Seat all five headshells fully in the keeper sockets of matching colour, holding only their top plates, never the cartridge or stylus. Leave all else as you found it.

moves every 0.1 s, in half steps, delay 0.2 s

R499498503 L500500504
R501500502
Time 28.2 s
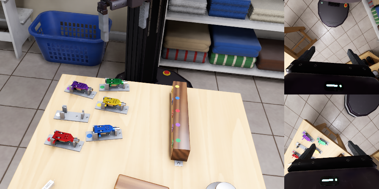C542 R494594410500600500577500564110e452518471 L585569498500600500577500564110e634501555

R504504494502498495500e506498493 L501498502
R507510477503492488500e512496488 L501498502
R508516459502486481500e519494483
R504518441500482476500e523494478
R495516426496478471500e528492474
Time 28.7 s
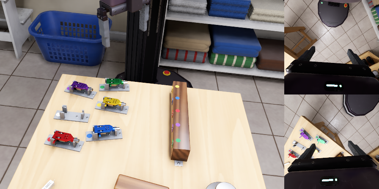C542 R495596406506600502574494567110e454518470 L585569498500600500577500564110e633501555

R480512417491472471500e532494470
R465506413485464476500e534498469
R455498415478460481500e535502466
R447488423476456487500e534504469
R445480437477456493500e531506471
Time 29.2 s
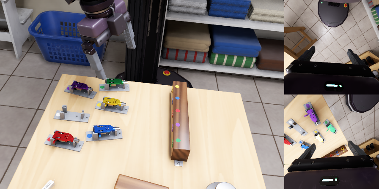C542 R490600384529596501550484585110e462516462 L585569498500600500577500564110e633501555

R450478452479458498500e525510473
R460478470483464501500e521508479
R472484482489474500500e515506484
R486490493494486501500e508506490
R496494500
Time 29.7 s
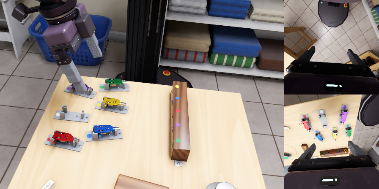C542 R477595369534594497513498599110e470517455 L585569498500600500577500564110e634501556

hold
hold
hold
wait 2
R501496506
hold
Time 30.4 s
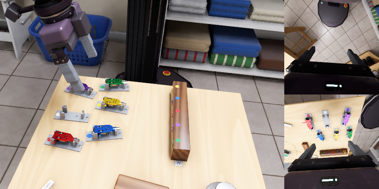C542 R476595368534594497510500600110e470517455 L585569498500600500577500564110e634501555

R501496506
hold
hold
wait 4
R507508516497498499460
R516518530494496501460
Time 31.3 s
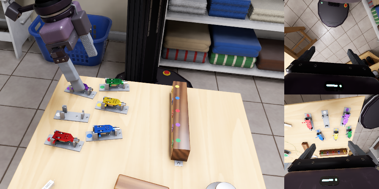C542 R476594369534594497510500600110e470517455 L585569498500600500577500564110e634501555

R525532546487494501460
R535542557480490500500
R540546563476486500460
R540546563474484501460e451498557
R537542558478486499464e468498545
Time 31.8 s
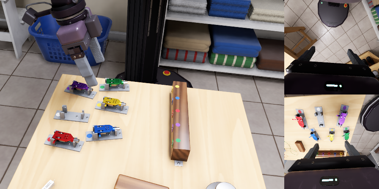C542 R481602377534593490505509599080e461514465 L585569498500600500577500564110e634501555

R534538550485490500500
R524526538491494500500
R513514525
R507508515
R504504509500500500500
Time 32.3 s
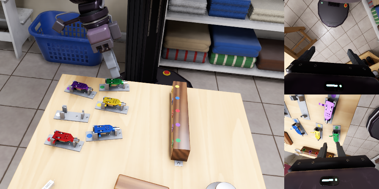C542 R491613391536590477494527596030e452514477 L585569498500600500577500564110e633501555

R502500505
hold
hold
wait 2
R502508504
R502518504498498501500
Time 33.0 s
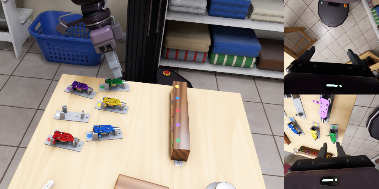C542 R492614393536590477494527596030e451514477 L585569498500600500577500564110e633501555

R502524504
R500522504
R499516503
R499508503
R499502503
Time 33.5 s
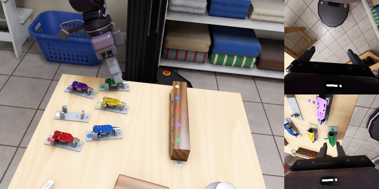C542 R492619393536590476493528596030e451516475 L585569498500600500577500564110e633501555

hold
R502498504500500500470
hold
hold
R499498503
hold
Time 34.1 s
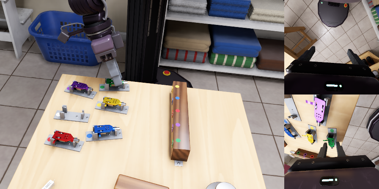C542 R492621393536590477493528596023e451517475 L585569498500600500577500564110e634501555

hold
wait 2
R499480503
R500460500
R507450490
R512456477500502500500
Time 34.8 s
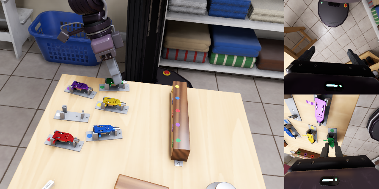C542 R492619393536590477493528596019e451516475 L585569498500600500577500564110e633501555

R521472444500504500500
R531488418500506500500
R536498405500508500500e539532421
R536498400498510501500e550528422
R536496400498512501500e560528424
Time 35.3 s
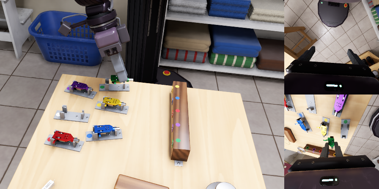C542 R496610381535590476495527596019e454518469 L585569498500600500577500564110e633501555

R538496404497512499500e569528429
R537498408497510499500
R536502415497508499500
R539514436497506499500
R539524460
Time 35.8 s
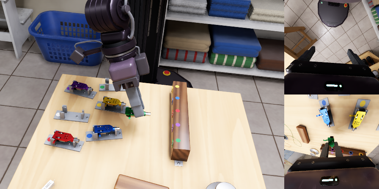C542 R506611353533591473505527596019e472525449 L585569498500600500577500564110e634501555

R532524483
R523520496498500501500
R514510502
R508504503
R503500503
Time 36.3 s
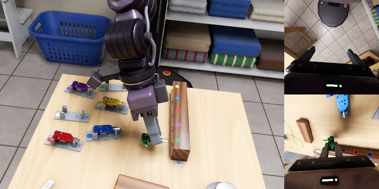C542 R515617343532590472508527596019e483532441 L585569498500600500577500564110e634501555

hold
hold
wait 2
R502498504496502500500
R502498504489502500500
R502498504489500500500
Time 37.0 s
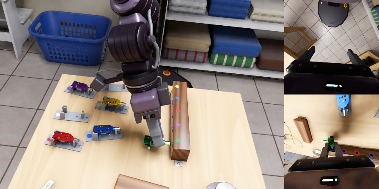C542 R516618343532590472508527596019e484533440 L585569498500600500577500564110e634501555

R503498503
R505498502
R510496502
R511496504
R514496502
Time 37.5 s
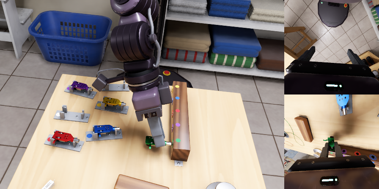C542 R516619343532589466508533594019e481532441 L585569498500600500577500564110e634501555

R519496502
R521496502
R527494501
R523496503
R508496503499500498500
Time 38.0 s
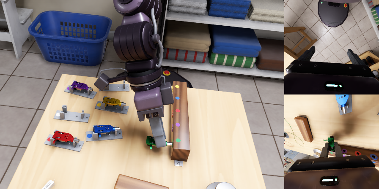C542 R518619342531589466509533594006e483532441 L584569498500600500577500564110e634501555

R506496504
hold
hold
hold
R508496503
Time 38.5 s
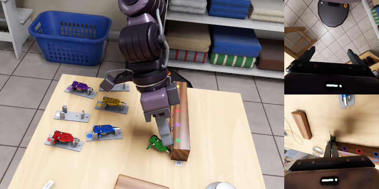C542 R520619342531589466509533594002e484532441 L585569498500600500577500564110e634501555

R512496503500500496500
hold
R512494503
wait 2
R498492505
R484490507
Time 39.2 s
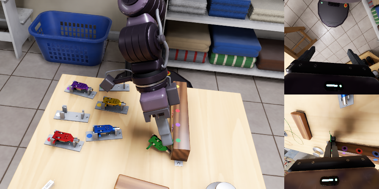C542 R520619342532589466510532594002e483532441 L585569498500600500577500564110e634501555

R469490519501498497500
R462492533507498497500
R471494546513498494500
R486496557519496494500
R496496559519494494500
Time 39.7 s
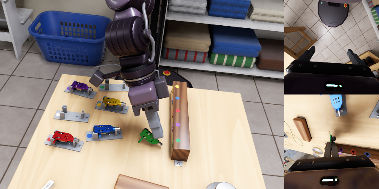C542 R515617347535589470509529595002e478531443 L585569498500600500577500564110e634501556

R499498555515496495500
R499500542511498495500
R498502529505498498500
R497504517
R498504510
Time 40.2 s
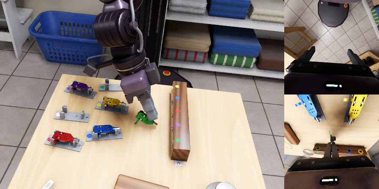C542 R513617360541590483507516599002e471529447 L585569498500600500577500564110e634501555

R500500504
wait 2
R502496504500500500500
hold
R499498503
hold
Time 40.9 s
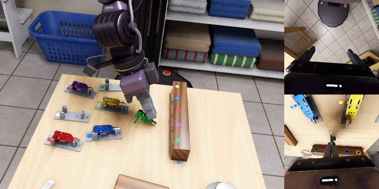C542 R513618361541590484507515599002e470529448 L585569498500600500577500564110e634501555

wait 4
R500496504499500503500
R500498504501500508500
R502498504501502513500
R502500504501504517500
R501502502501504522500
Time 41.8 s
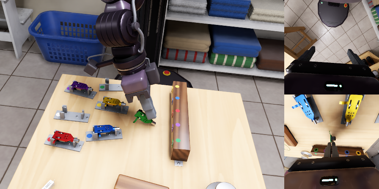C542 R513619361537591484506515599002e471529447 L585569498500600500577500564110e634501555

R501502502502504528500
R499504503501504530500
R499504503501504532500
R499504503503504531500
R499502503503504531500
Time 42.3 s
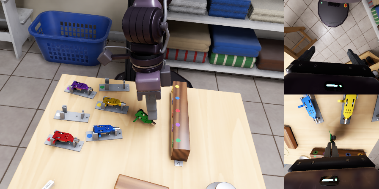C542 R513619361514598484506515599002e483523445 L585569498500600500577500564110e633501555

R499502503502504528500
R499502503500504524500e550514488
R499502503500504520500
R499502503502502514500
R499500503501502508500e521516493
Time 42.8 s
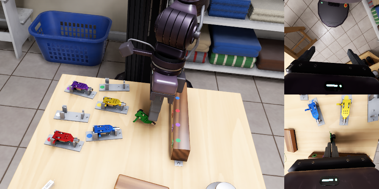C542 R513620361487598486506515599002e500522442 L585569498500600500577500564110e633501555

hold
R499500503500500500500
hold
hold
hold
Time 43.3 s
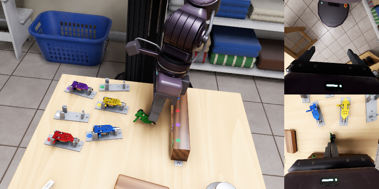C542 R513620361481597487506514599002e505524441 L585569498500600500577500564110e633501555

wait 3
R499482503497500499500e494500501
R498464505495498498500e479492503
R493454510489494496500e451478513
R486454517481492493500e421472525
R480466529476488491500e396476536
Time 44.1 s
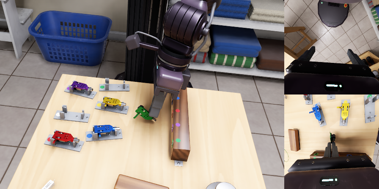C542 R513617361482597485506516599002e502523442 L585569497500600500577500564110e633501555

R477480537474486490500e384488544
R478492534471486489500e386502545
R483498530471484489500
R486498526471484489500
R489498525470486487500
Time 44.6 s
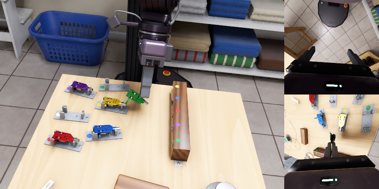C542 R507609368495591459496541591002e473518452 L585569498500600500577500564110e633501555

R491498524470486487500
R491496524471484489500
R490494522471484489500
R490496522471484489500
R488496523470486487500
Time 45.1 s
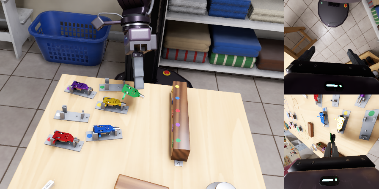C542 R504609374512576436489565575002e451524467 L585569498500600500577500564110e634501555

R488494523470486487500
R488494523470484487500
R489494525468484488500
R487492525468484488500
R486492528470484487500
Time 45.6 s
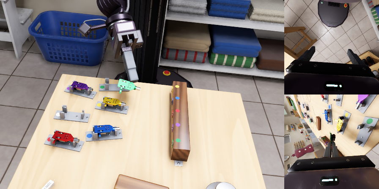C542 R501609380530553420489585552002e446520479 L585569498500600500577500564110e634501555

R487492530470484487500
R484494533468486488500
R481496540468486488500
R480500542468484488500
R481514540471486489500
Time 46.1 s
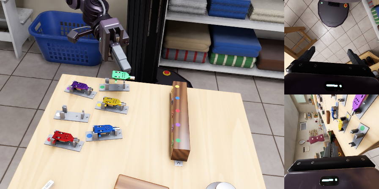C542 R497607388545525414493597524002e443524479 L585569498500600500577500564110e634501555

R485526535476488491500
R493530523486490493500
R500526509494496496500
R504518505497498499500
R502508504
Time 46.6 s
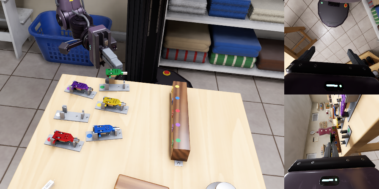C542 R492613396555504417499600504002e442539471 L585569498500600500577500564110e634501555

R499502503500500500500
R501500502
hold
hold
hold
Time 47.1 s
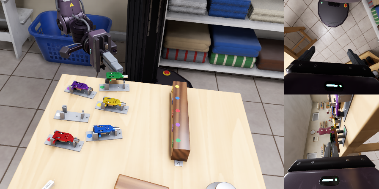C542 R492615396555503417500600503002e442542469 L585569498500600500577500564110e634501555

R499500503
R499504503
R502506504
R501508502497500499500
R499508503
R501508502
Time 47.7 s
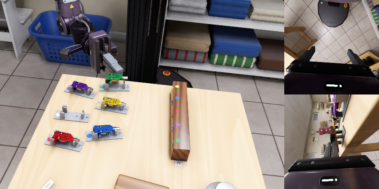C542 R493616396556503417500600503002e442543468 L585569498500600500577500564110e634501555

R501508502
R500508504
R500508504
R499506503
R501504502
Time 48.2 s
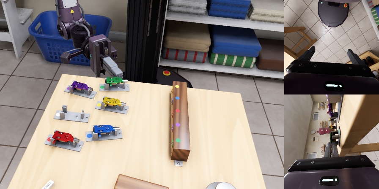C542 R493619396556502417500600502002e443547466 L585569498500600500577500564110e634501555

hold
hold
hold
R501498502500500500510
hold
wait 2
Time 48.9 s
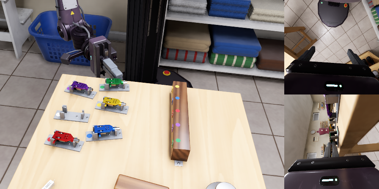C542 R492620396555502417500600502002e443548466 L585569498500600500577500564110e634501555

hold
hold
R500498504
hold
hold
hold
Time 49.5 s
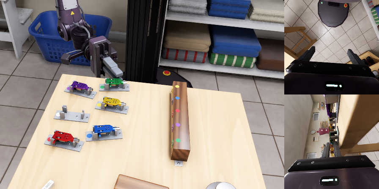C542 R493620396555502417500600502012e443548466 L585569498500600500577500564110e634501555

R490496516
R482490528
R484468527e485472531
R489452520503500501500e480454548
R492454512514502502500e486432557
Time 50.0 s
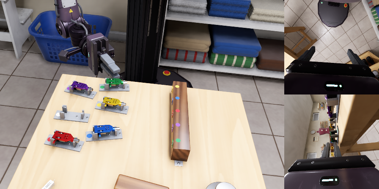C542 R490619400555502417500600503012e443547466 L585569498500600500577500564110e634501555

R498464505526502504518
R502474499530502504500
R503482497533502505500
R502488495536502506500
R502492495536502506500
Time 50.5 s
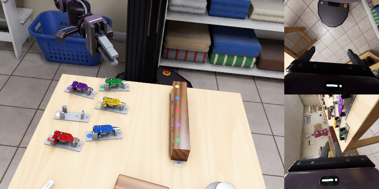C542 R489610401554517417498598519019e441528481 L585569498500600500577500564110e634501555

R502494495536504506500
R502496495536504506500
R502498495534502507500
R501500493534502507500
R501500493536504506500
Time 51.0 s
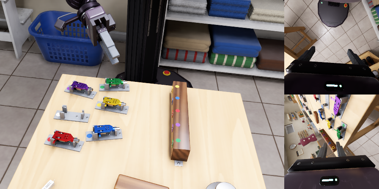C542 R490608399549549428494585553030e449511489 L585569498500600500577500564110e633501555

R502500495536504506500
R505500496534504507500e518486492
R503500497534502507500e505498491
R503500497536502506500e498508486
R502500495536502506500e497512479
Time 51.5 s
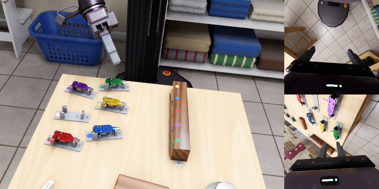C542 R490609397544573447492562578030e456504488 L585569498500600500577500564110e633501555

R504500494534504507500e499516470
R505500491534504507500e502518462
R505502491534502507500e512516449
R505508491533502505500e524512441
R503516497530504504500
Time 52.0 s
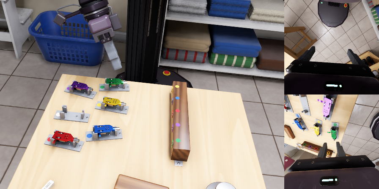C542 R491609394538588473492532594030e456507482 L585569498500600500577500564110e633501555

R502522504524504504500
R500516504514502502500
R500508504
hold
hold
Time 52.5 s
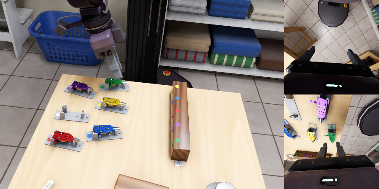C542 R492614393535593493494510599030e461510470 L585569498500600500577500564110e634501555

hold
hold
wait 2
R499508503500498500500
R499520503500496500500
R501524502
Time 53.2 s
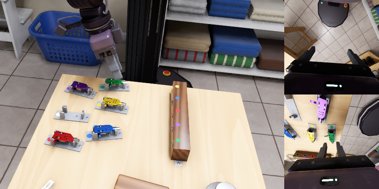C542 R492614393535593492494511599030e461510470 L585569498500600500577500564110e634501555

R500522500
R501516502
R500508504
R500502504
hold
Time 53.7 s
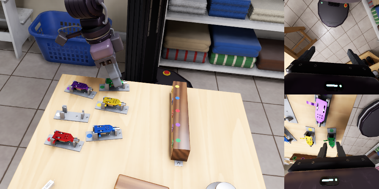C542 R492620393535593493492510599030e460513467 L585569498500600500577500564110e633501555

R501498502
R501498502500500500470
hold
hold
hold
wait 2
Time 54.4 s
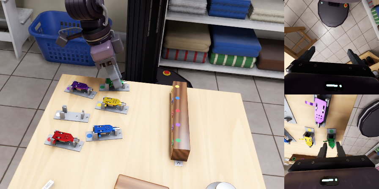C542 R492621393535593493492510599030e460513466 L585569498500600500577500564110e634501555

hold
hold
R499478503
R500458500
R505452491
R511458475
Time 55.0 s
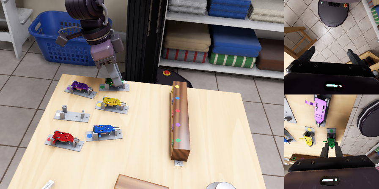C542 R492621393535593493492510599019e460513467 L585569498500600500577500564110e634501555

R521474444500504500500
R531490418500506500500
R536498405500508500500
R537498402498512501500
R537496402498514501500
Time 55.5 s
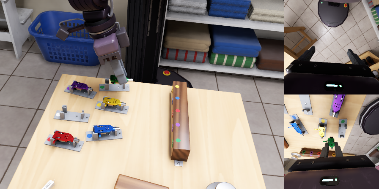C542 R495611384535593493494510599019e465514461 L585569498500600500577500564110e633501555

R538496404497514499500
R537498407497510499500
R534504416498508501500
R538516439498506501500
R538526463497504499500
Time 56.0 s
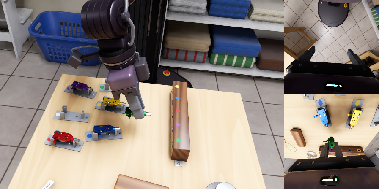C542 R506611353534593489505510599019e482527443 L585569498500600500577500564110e634501556

R530526484
R521520497497502499500
R514512502
R508506503
hold
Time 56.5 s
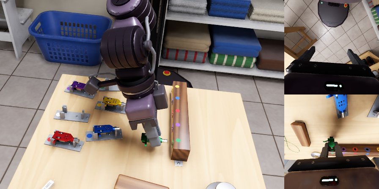C542 R515618343533593487509510599019e492539436 L585569498500600500577500564110e634501556

hold
hold
hold
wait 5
R500496504496500502500
R502498504490500502500
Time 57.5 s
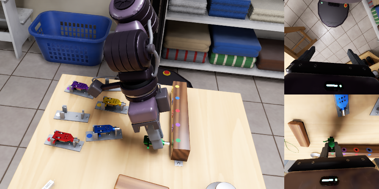C542 R516619342533593487509511599019e492540436 L585569498500600500577500564110e634501555

R504498505487500501500
hold
R506496504
R511498504
R512498503
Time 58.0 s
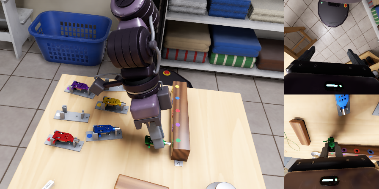C542 R516619342533593481509517598019e490536438 L585569498500600500577500564110e634501555

R512496503
R517496503
R518498501499500498500
R516498501
R516498501
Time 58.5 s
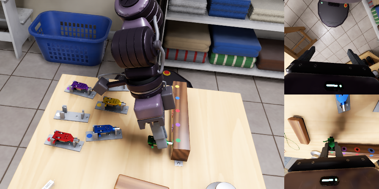C542 R518619342532593481509517598019e491536437 L585569498500600500577500564110e634501555

R514498502498498496500
hold
R508496503
hold
hold
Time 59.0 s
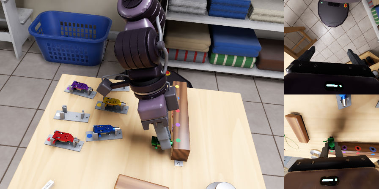C542 R520619342533592481509517598019e491537437 L585569498500600500577500564110e634501555

R504496505500500500511
R502498504
R502498504
hold
hold
R498496505
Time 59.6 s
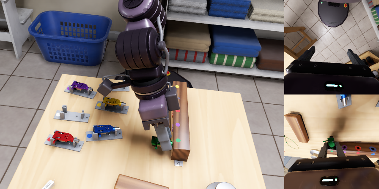C542 R520619342533592481509517598030e491536437 L585569498500600500577500564110e634501556

R495496504499500503500
R497496503
R503496503500500500500
hold
hold
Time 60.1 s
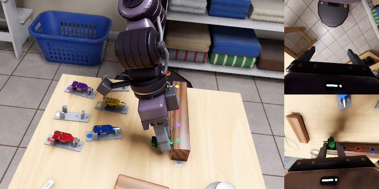C542 R519619342532593481509517598030e491536437 L585569498500600500577500564110e633501555

R500480504
R497464508
R483462521
R464468536502502499500
R443482552504506498500
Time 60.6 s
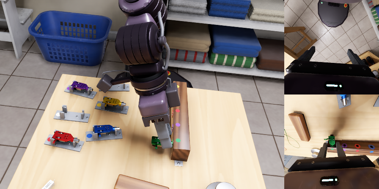C542 R520615342533593481509517598030e491534438 L585569498500600500577500564110e633501555

R426496564506508499500e441464535
R420502571508510499500
R421502573510512498500
R420504576513514499500
R419504574513514499500
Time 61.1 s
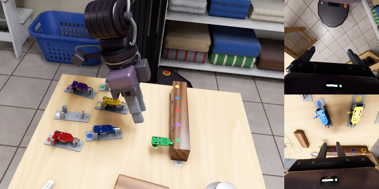C542 R503612356533593483515513598030e475524448 L585569498500600500577500564110e634501555

R421504573511514500500
R421502573509512500500e459486545
R425502567508508499500e469484543
R434500558506506499500
R454500543
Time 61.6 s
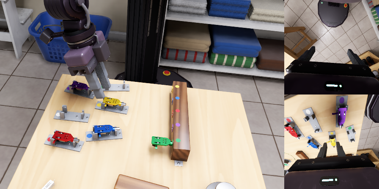C542 R484613374533594487527504596030e459520461 L585569498500600500577500564110e634501555

R473500528503502501500
R485498516
R491498509
hold
hold
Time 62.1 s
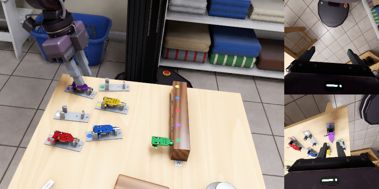C542 R471614386533594490531500595030e455517468 L585569498500600500577500564110e634501555

hold
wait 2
R499508503
R500518504498498501500
R502524504
R502522504499498498500
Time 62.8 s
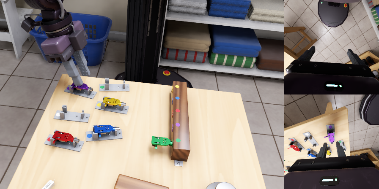C542 R470615386532594490531500595030e455517468 L585569498500600500577500564110e634501555

R499516503
R499508503500500500500
hold
hold
R502498504500500500470
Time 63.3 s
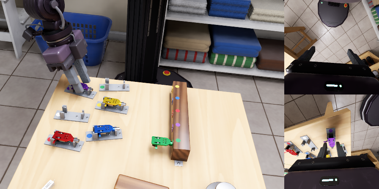C542 R470621386533594490529500596030e454520467 L585569498500600500577500564110e634501555

hold
hold
hold
hold
hold
hold
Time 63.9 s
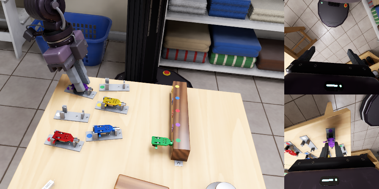C542 R470621386533594490529500596020e454520467 L585569498500600500577500564110e634501555

hold
R499478503
R501460502
R509452496
R523456487500498500500
R546472466500496500500
R567488450500492500500
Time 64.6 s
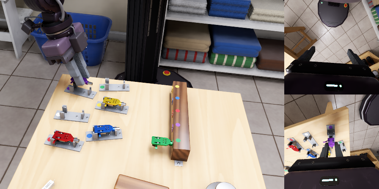C542 R471614386533594490529500596019e455517468 L585569498500600500577500564110e634501555

R578496440500490500500
R581498437498488501500
R582498439498486501500
R583496440499486498500
R581496441499488498500
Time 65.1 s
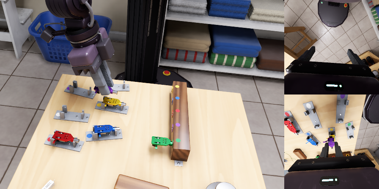C542 R489611371533594493521500598019e466520455 L585569497500600500577500564110e634501555

R576502446497490499500
R570516460497492499500
R557526476497494499500
R537526490
R523518498
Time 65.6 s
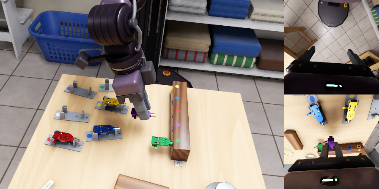C542 R508612357534594497511500599019e485529441 L585569498500600500577500564110e634501555

R512510501
R506504504500498500500
hold
R502498504
hold
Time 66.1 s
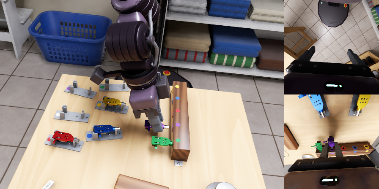C542 R516618354534594497509500600019e488533439 L585569498500600500577500564110e634501555

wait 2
R502496504
R505498502
R510498502
R510496502
R510496502
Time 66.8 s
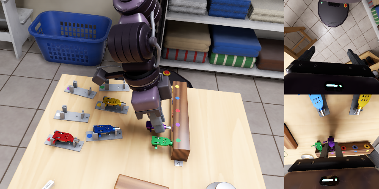C542 R517618354534594497508500600019e489533439 L585569498500600500577500564110e634501555

R512496503
R514496502
R514496502499500498500
R514496502
R516496501
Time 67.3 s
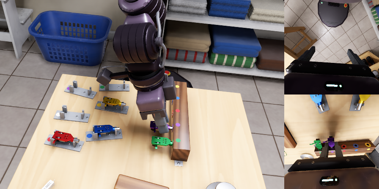C542 R519618353534594497509500600019e490533438 L585569498500600500577500564110e634501555

R514496502498500496500
hold
R508496503
hold
hold
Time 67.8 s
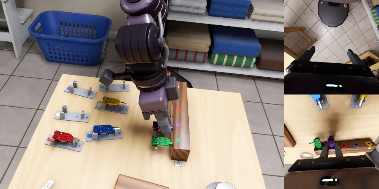C542 R521618353535594497509500600019e490534438 L585569498500600500577500564110e634501555

R503496503500498500511
R502496504
R502496504498500501500
R502496504
hold
hold
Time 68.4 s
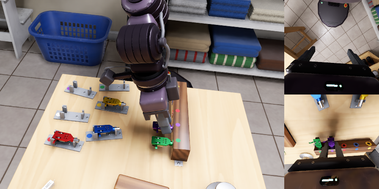C542 R521618353534594497509500600021e491533438 L585569498500600500577500564110e634501556

R497498503
hold
hold
hold
R502480504
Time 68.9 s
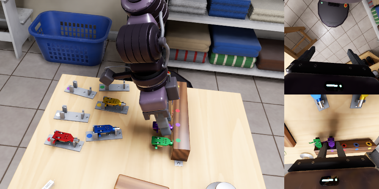C542 R521618353534594497509500600030e491533438 L585569498500600500577500564110e633501555

R497466503
R476466500
R449474495497502503500
R423488491496506506500
R405500488493508510500
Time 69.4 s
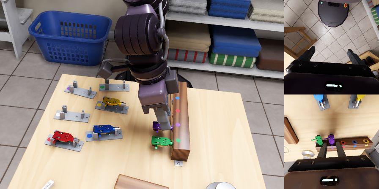C542 R518613353534594497509500600030e490531439 L585569498500600500577500564110e634501555

R397504485491510513500
R397504485490510516500
R397504485491510515500
R398504487491510515500
R409502489492508512500
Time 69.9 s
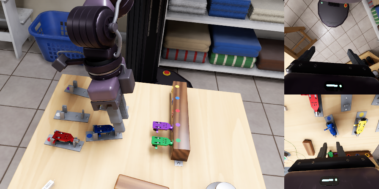C542 R493613348524596488516508598030e484531441 L585569498500600500577500564110e634501555

R423500491494506507500
R445500494
R467500500499502503500
R483498501
R493496503498500501500
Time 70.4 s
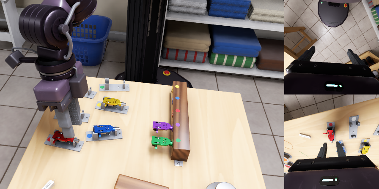C542 R470615345515597482521515597030e480537440 L585569498500600500577500564110e634501555

R498498505
R500498504
hold
hold
hold
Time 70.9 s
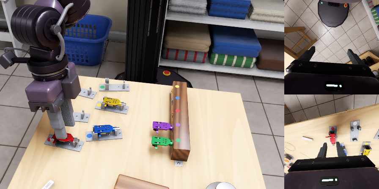C542 R467615344514597481521516596030e480538440 L585569498500600500577500564110e634501555

hold
hold
R501496506
hold
R502496505
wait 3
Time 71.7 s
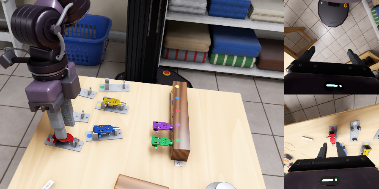C542 R467615344514597481521516596030e480538440 L585569498500600500577500564110e634501555

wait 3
R501508506
R499518507500498500500
R499522507
R500520504
R500514504
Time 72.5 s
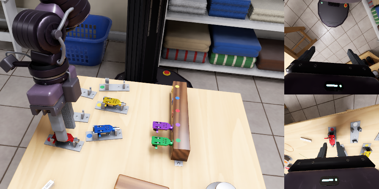C542 R467618345514597482520515597030e480539440 L585569498500600500577500564110e634501555

R502508505
hold
hold
R500496504
R500496504500500500470
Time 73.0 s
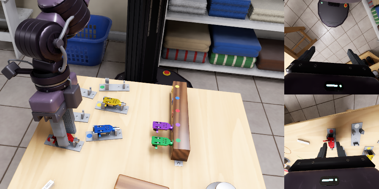C542 R468621345514597481520515597030e479541439 L585569498500600500577500564110e634501555

hold
hold
hold
hold
hold
hold
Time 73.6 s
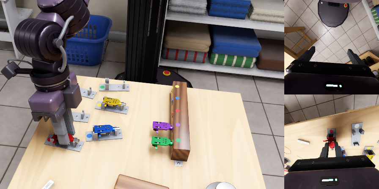C542 R467621344514597482520515597019e479541439 L585569498500600500577500564110e634501555

hold
R500480504
R502462505
R510452508
R523454516498498501500
R548468529
R573484539500496500500
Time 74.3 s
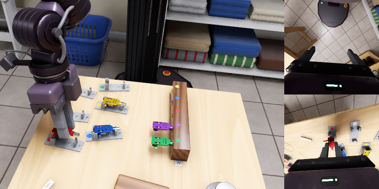C542 R468615345514597481520516597019e480537440 L585569498500600500577500564110e634501555

R587492546503494501500e510448522
R592496548502492499500e514454520
R594498547500490500500
R591498546500492500500
R590500543500492500500
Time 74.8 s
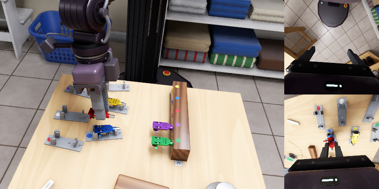C542 R488611354515597482516516597019e480521447 L585569498500600500577500564110e634501555

R584506539
R570516528502496499500
R556526516
R536528508499498498500
R521520503
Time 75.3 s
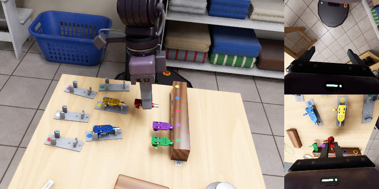C542 R511613364515597483510516598019e484516449 L585569498500600500577500564110e633501555

R511512504
R506504504
hold
R501498502
hold
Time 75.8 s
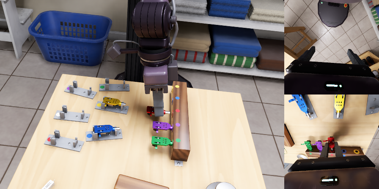C542 R517618365516597483509516598019e485518447 L585569498500600500577500564110e633501555

hold
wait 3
R498498501
hold
hold
hold
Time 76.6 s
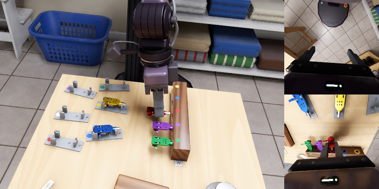C542 R517619365516597483509516598019e486518447 L585569498500600500577500564110e633501555

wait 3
R502498504498500501500
R503498503496500502500
R508498503496500500500
R510496502
R512498501
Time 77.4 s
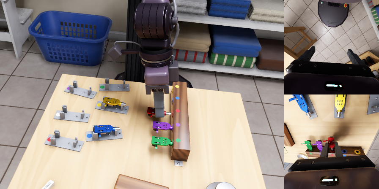C542 R518619364516597481509517598019e486518447 L585569498500600500577500564110e633501555

R512498501
R516496501
R516496501
R516496501499498498500
R516496501
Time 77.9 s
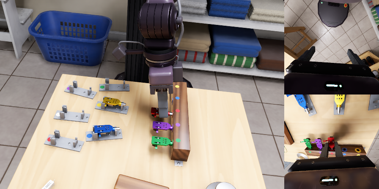C542 R520619364516597481509518598019e487518447 L585569498500600500577500564110e633501555

hold
hold
R508496503
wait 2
R505496502499500498511
R501496502
R499496503500498500500
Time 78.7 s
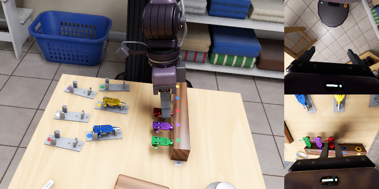C542 R521619364516597481509518598019e488518447 L585569498500600500577500564110e633501556

hold
R499498503
hold
R497498503
hold
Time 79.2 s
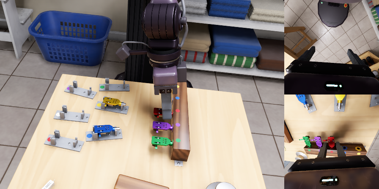C542 R522619364516597481508518598030e488518446 L585569498500600500577500564110e633501555

R502496504
hold
hold
R499482503
R496468502
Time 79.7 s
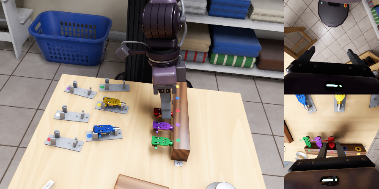C542 R521619364516597481508518598030e487518447 L585569498500600500577500564110e633501555

R483466497500498500500e492498501
R465472490502496499500
R443486480506490499500
R422500474509482500500
R414506471512476501500
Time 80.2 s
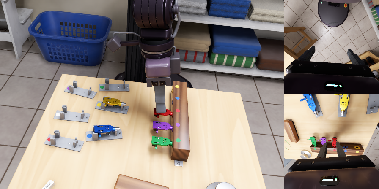C542 R517612363516597482507517598030e485517448 L585569498500600500577500564110e634501555

R415506473512474501500
R426504477509480500500
R439502482506488499500
R457500489503494501500
R475500494501496502500
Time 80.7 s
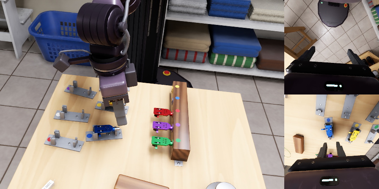C542 R494614354518598496486507599030e487527441 L585569498500600500577500564110e634501555

R488500499
R494498501
hold
hold
hold
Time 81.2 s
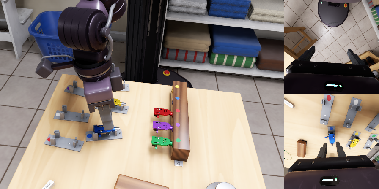C542 R488614352518598498483505598030e488533439 L585569498500600500577500564110e634501555

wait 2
R500508504499502498500
R500518504
R500524504
R502522504
R502516504
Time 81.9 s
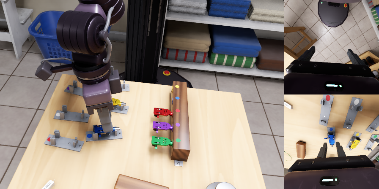C542 R488617352518598497484506599030e487534439 L585569498500600500577500564110e634501555

R500508504
hold
hold
R502496504500500500470
hold
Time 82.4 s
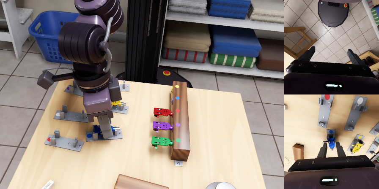C542 R488621352518598497484506599030e487536438 L585569498500600500577500564110e634501555

hold
hold
hold
hold
hold
hold
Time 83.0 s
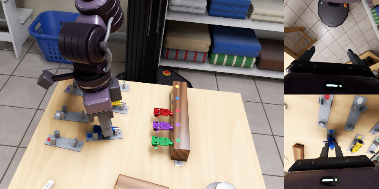C542 R488621352518598498484505599019e487536438 L585569498500600500577500564110e634501555

R500480504
R502462505
R507454510500502500500
R514456520500504500500
R533468540501506502500
R552484557501512502500
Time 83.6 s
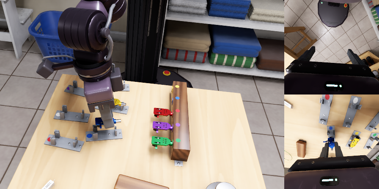C542 R489614353519598497485506599019e487532439 L585569498500600500577500564110e634501555

R565492570500518500500e486440537
R568496572500520500500
R566500567500520500500
R561506558502516499500
R553520540502512499500
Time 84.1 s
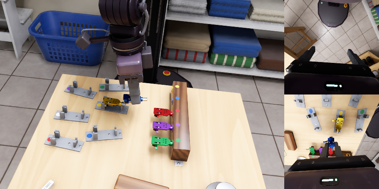C542 R503611367517598494498506600019e483516449 L585569498500600500577500564110e634501555

R546530523500508500500
R531528510500504500500
R518518505
R510508502
R506504504
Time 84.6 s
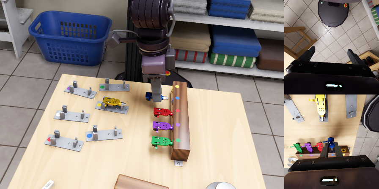C542 R517617376517598493508505600019e482515450 L585569498500600500577500564110e633501555

R503500503
hold
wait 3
R501498502
R505498502
R510498502
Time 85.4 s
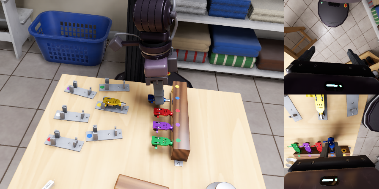C542 R518619376517598493508505600019e482516449 L585569498500600500577500564110e634501555

R512498501
R510498502
R512496501
R514496502499500498500
R516496501
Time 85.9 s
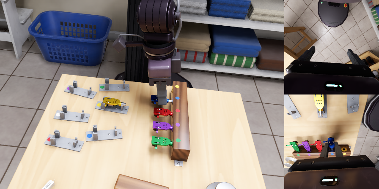C542 R520619375517598493508505600019e484516449 L585569498500600500577500564110e634501555

R516496501
R516496501
R512496501500500496500
hold
hold
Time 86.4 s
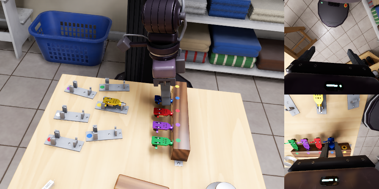C542 R522619375516598493509505599019e485516448 L585569498500600500577500564110e634501555

R505496502498500501511
R501496502
R499496503
hold
R499498503
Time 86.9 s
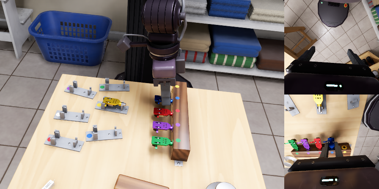C542 R522619375516598493509505599020e485516448 L585569498500600500577500564110e634501555

hold
R497498503
hold
R502498504
hold
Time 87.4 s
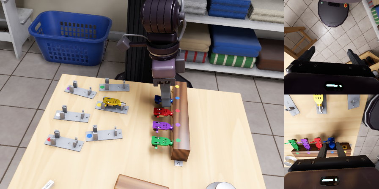C542 R522619375517598493509505599030e485516448 L585569498500600500577500564110e633501555

hold
R499480503
R495464502
R475464503501500497500
R450476501502502495500
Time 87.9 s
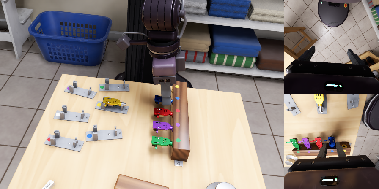C542 R522617375517598493509505599030e484516449 L585569498500600500577500564110e633501555

R424490497501506487500
R408502496502510481500
R409506497502508481500
R420504499501506484500
R443502500502506490500
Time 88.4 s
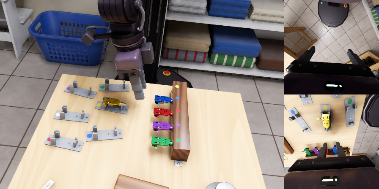C542 R503613374528596494515502599030e473517453 L585569498500600500577500564110e633501555

R465500500
R481500502500500500500
R490498502
hold
hold
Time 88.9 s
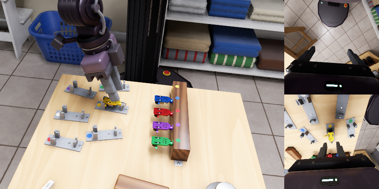C542 R492614373534594494517500598030e465521455 L585569498500600500577500564110e634501555

hold
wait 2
R500508504
R500520504
R502524504
R501522502e507510490
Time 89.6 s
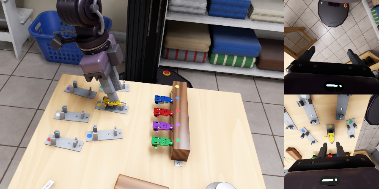C542 R491614373534594494517500598030e465522455 L585569498500600500577500564110e634501555

R499514503
R500508504
hold
hold
R501496502500500500470
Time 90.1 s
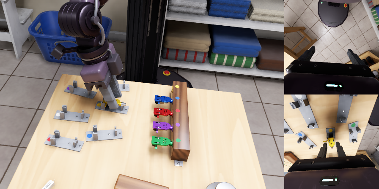C542 R491620373534594494517500599030e465524454 L585569498500600500577500564110e634501555

hold
hold
R500498504
hold
hold
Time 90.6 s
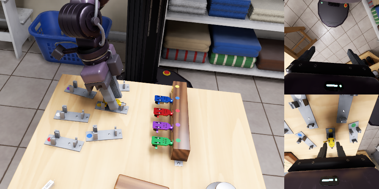C542 R492621373534594494517500598030e465524453 L585569498500600500577500564110e634501555

hold
hold
R499480503
R502462504
R509452509
R521456517500498500500
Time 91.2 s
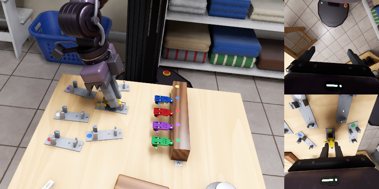C542 R491619373534594494517500598019e465523454 L585569498500600500577500564110e634501555

R547470531500496500500
R569486546500494500500
R580496550500492500500
R579504548500490500500
R569518535500492500500e511500491
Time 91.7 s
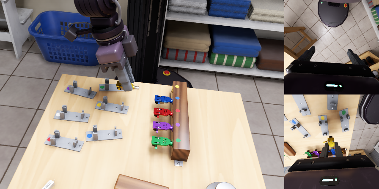C542 R501611379534594495515500599019e465517459 L585569498500600500577500564110e634501555

R554528522e516508482
R537526509501498497500e513512481
R521520503
R510512502
R505506502
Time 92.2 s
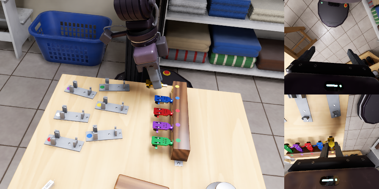C542 R517616387534594497509500600019e467517457 L585569498500600500577500564110e633501555

R503500503498500501500
hold
hold
hold
hold
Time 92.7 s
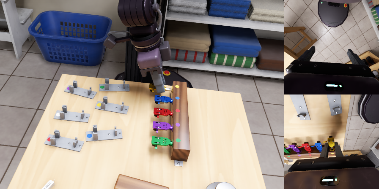C542 R520618386534594497509500600019e468519455 L585569498500600500577500564110e633501555

hold
R505498502
R510498502
R510498502
R510496502
R512496501
R514496502499498498500
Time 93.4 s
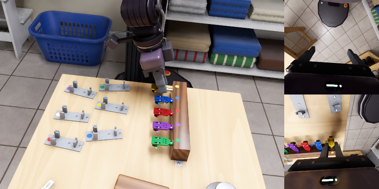C542 R521619386534594497509500600019e469519455 L585569498500600500577500564110e633501555

R514496502
R514496502
R516496501500500496500
hold
hold
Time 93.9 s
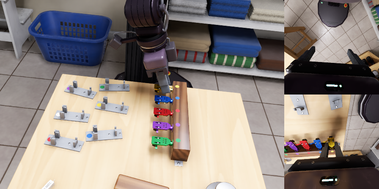C542 R523618386534594497509500600019e470518454 L585569498500600500577500564110e634501555

R503496503499500498511
R499496503498500501500
hold
hold
R499498503
hold
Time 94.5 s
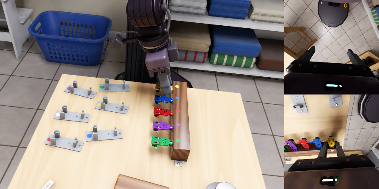C542 R524618386534594497509500600030e470518454 L585569498500600500577500564110e634501556

R499498503
hold
hold
R500482504
R499468503500500500540
R494456501500500500540
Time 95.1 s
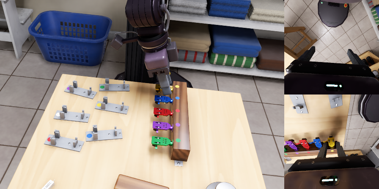C542 R524618386534594497509500600030e470519454 L585569498500600500577500564110e633501555

R487450495500500500540
R474452486500500500540
R461460478500498500540
R457470473500498500540
R458478475500500500540
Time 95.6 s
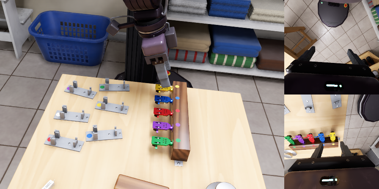C542 R521608385534594497509500600057e469515458 L585569498500600500577500564110e633501555

R468486484
R481490491
R489494496
R493496499
hold
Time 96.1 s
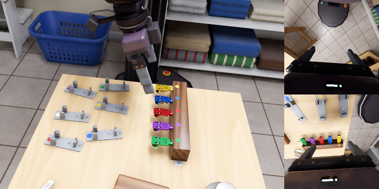C542 R511602378534594497509500600110e470514457 L585569498500600500577500564110e633501555

hold
hold
hold
hold
hold
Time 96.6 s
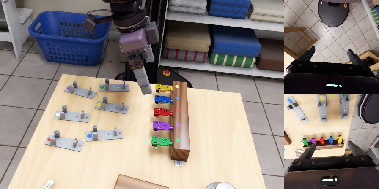C542 R510602377534594497509500600110e470514457 L585569498500600500577500564110e633501555

hold
hold
hold
hold
hold
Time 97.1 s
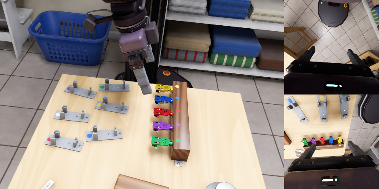C542 R510602377534594497509500600110e470514457 L585569498500600500577500564110e633501555

done
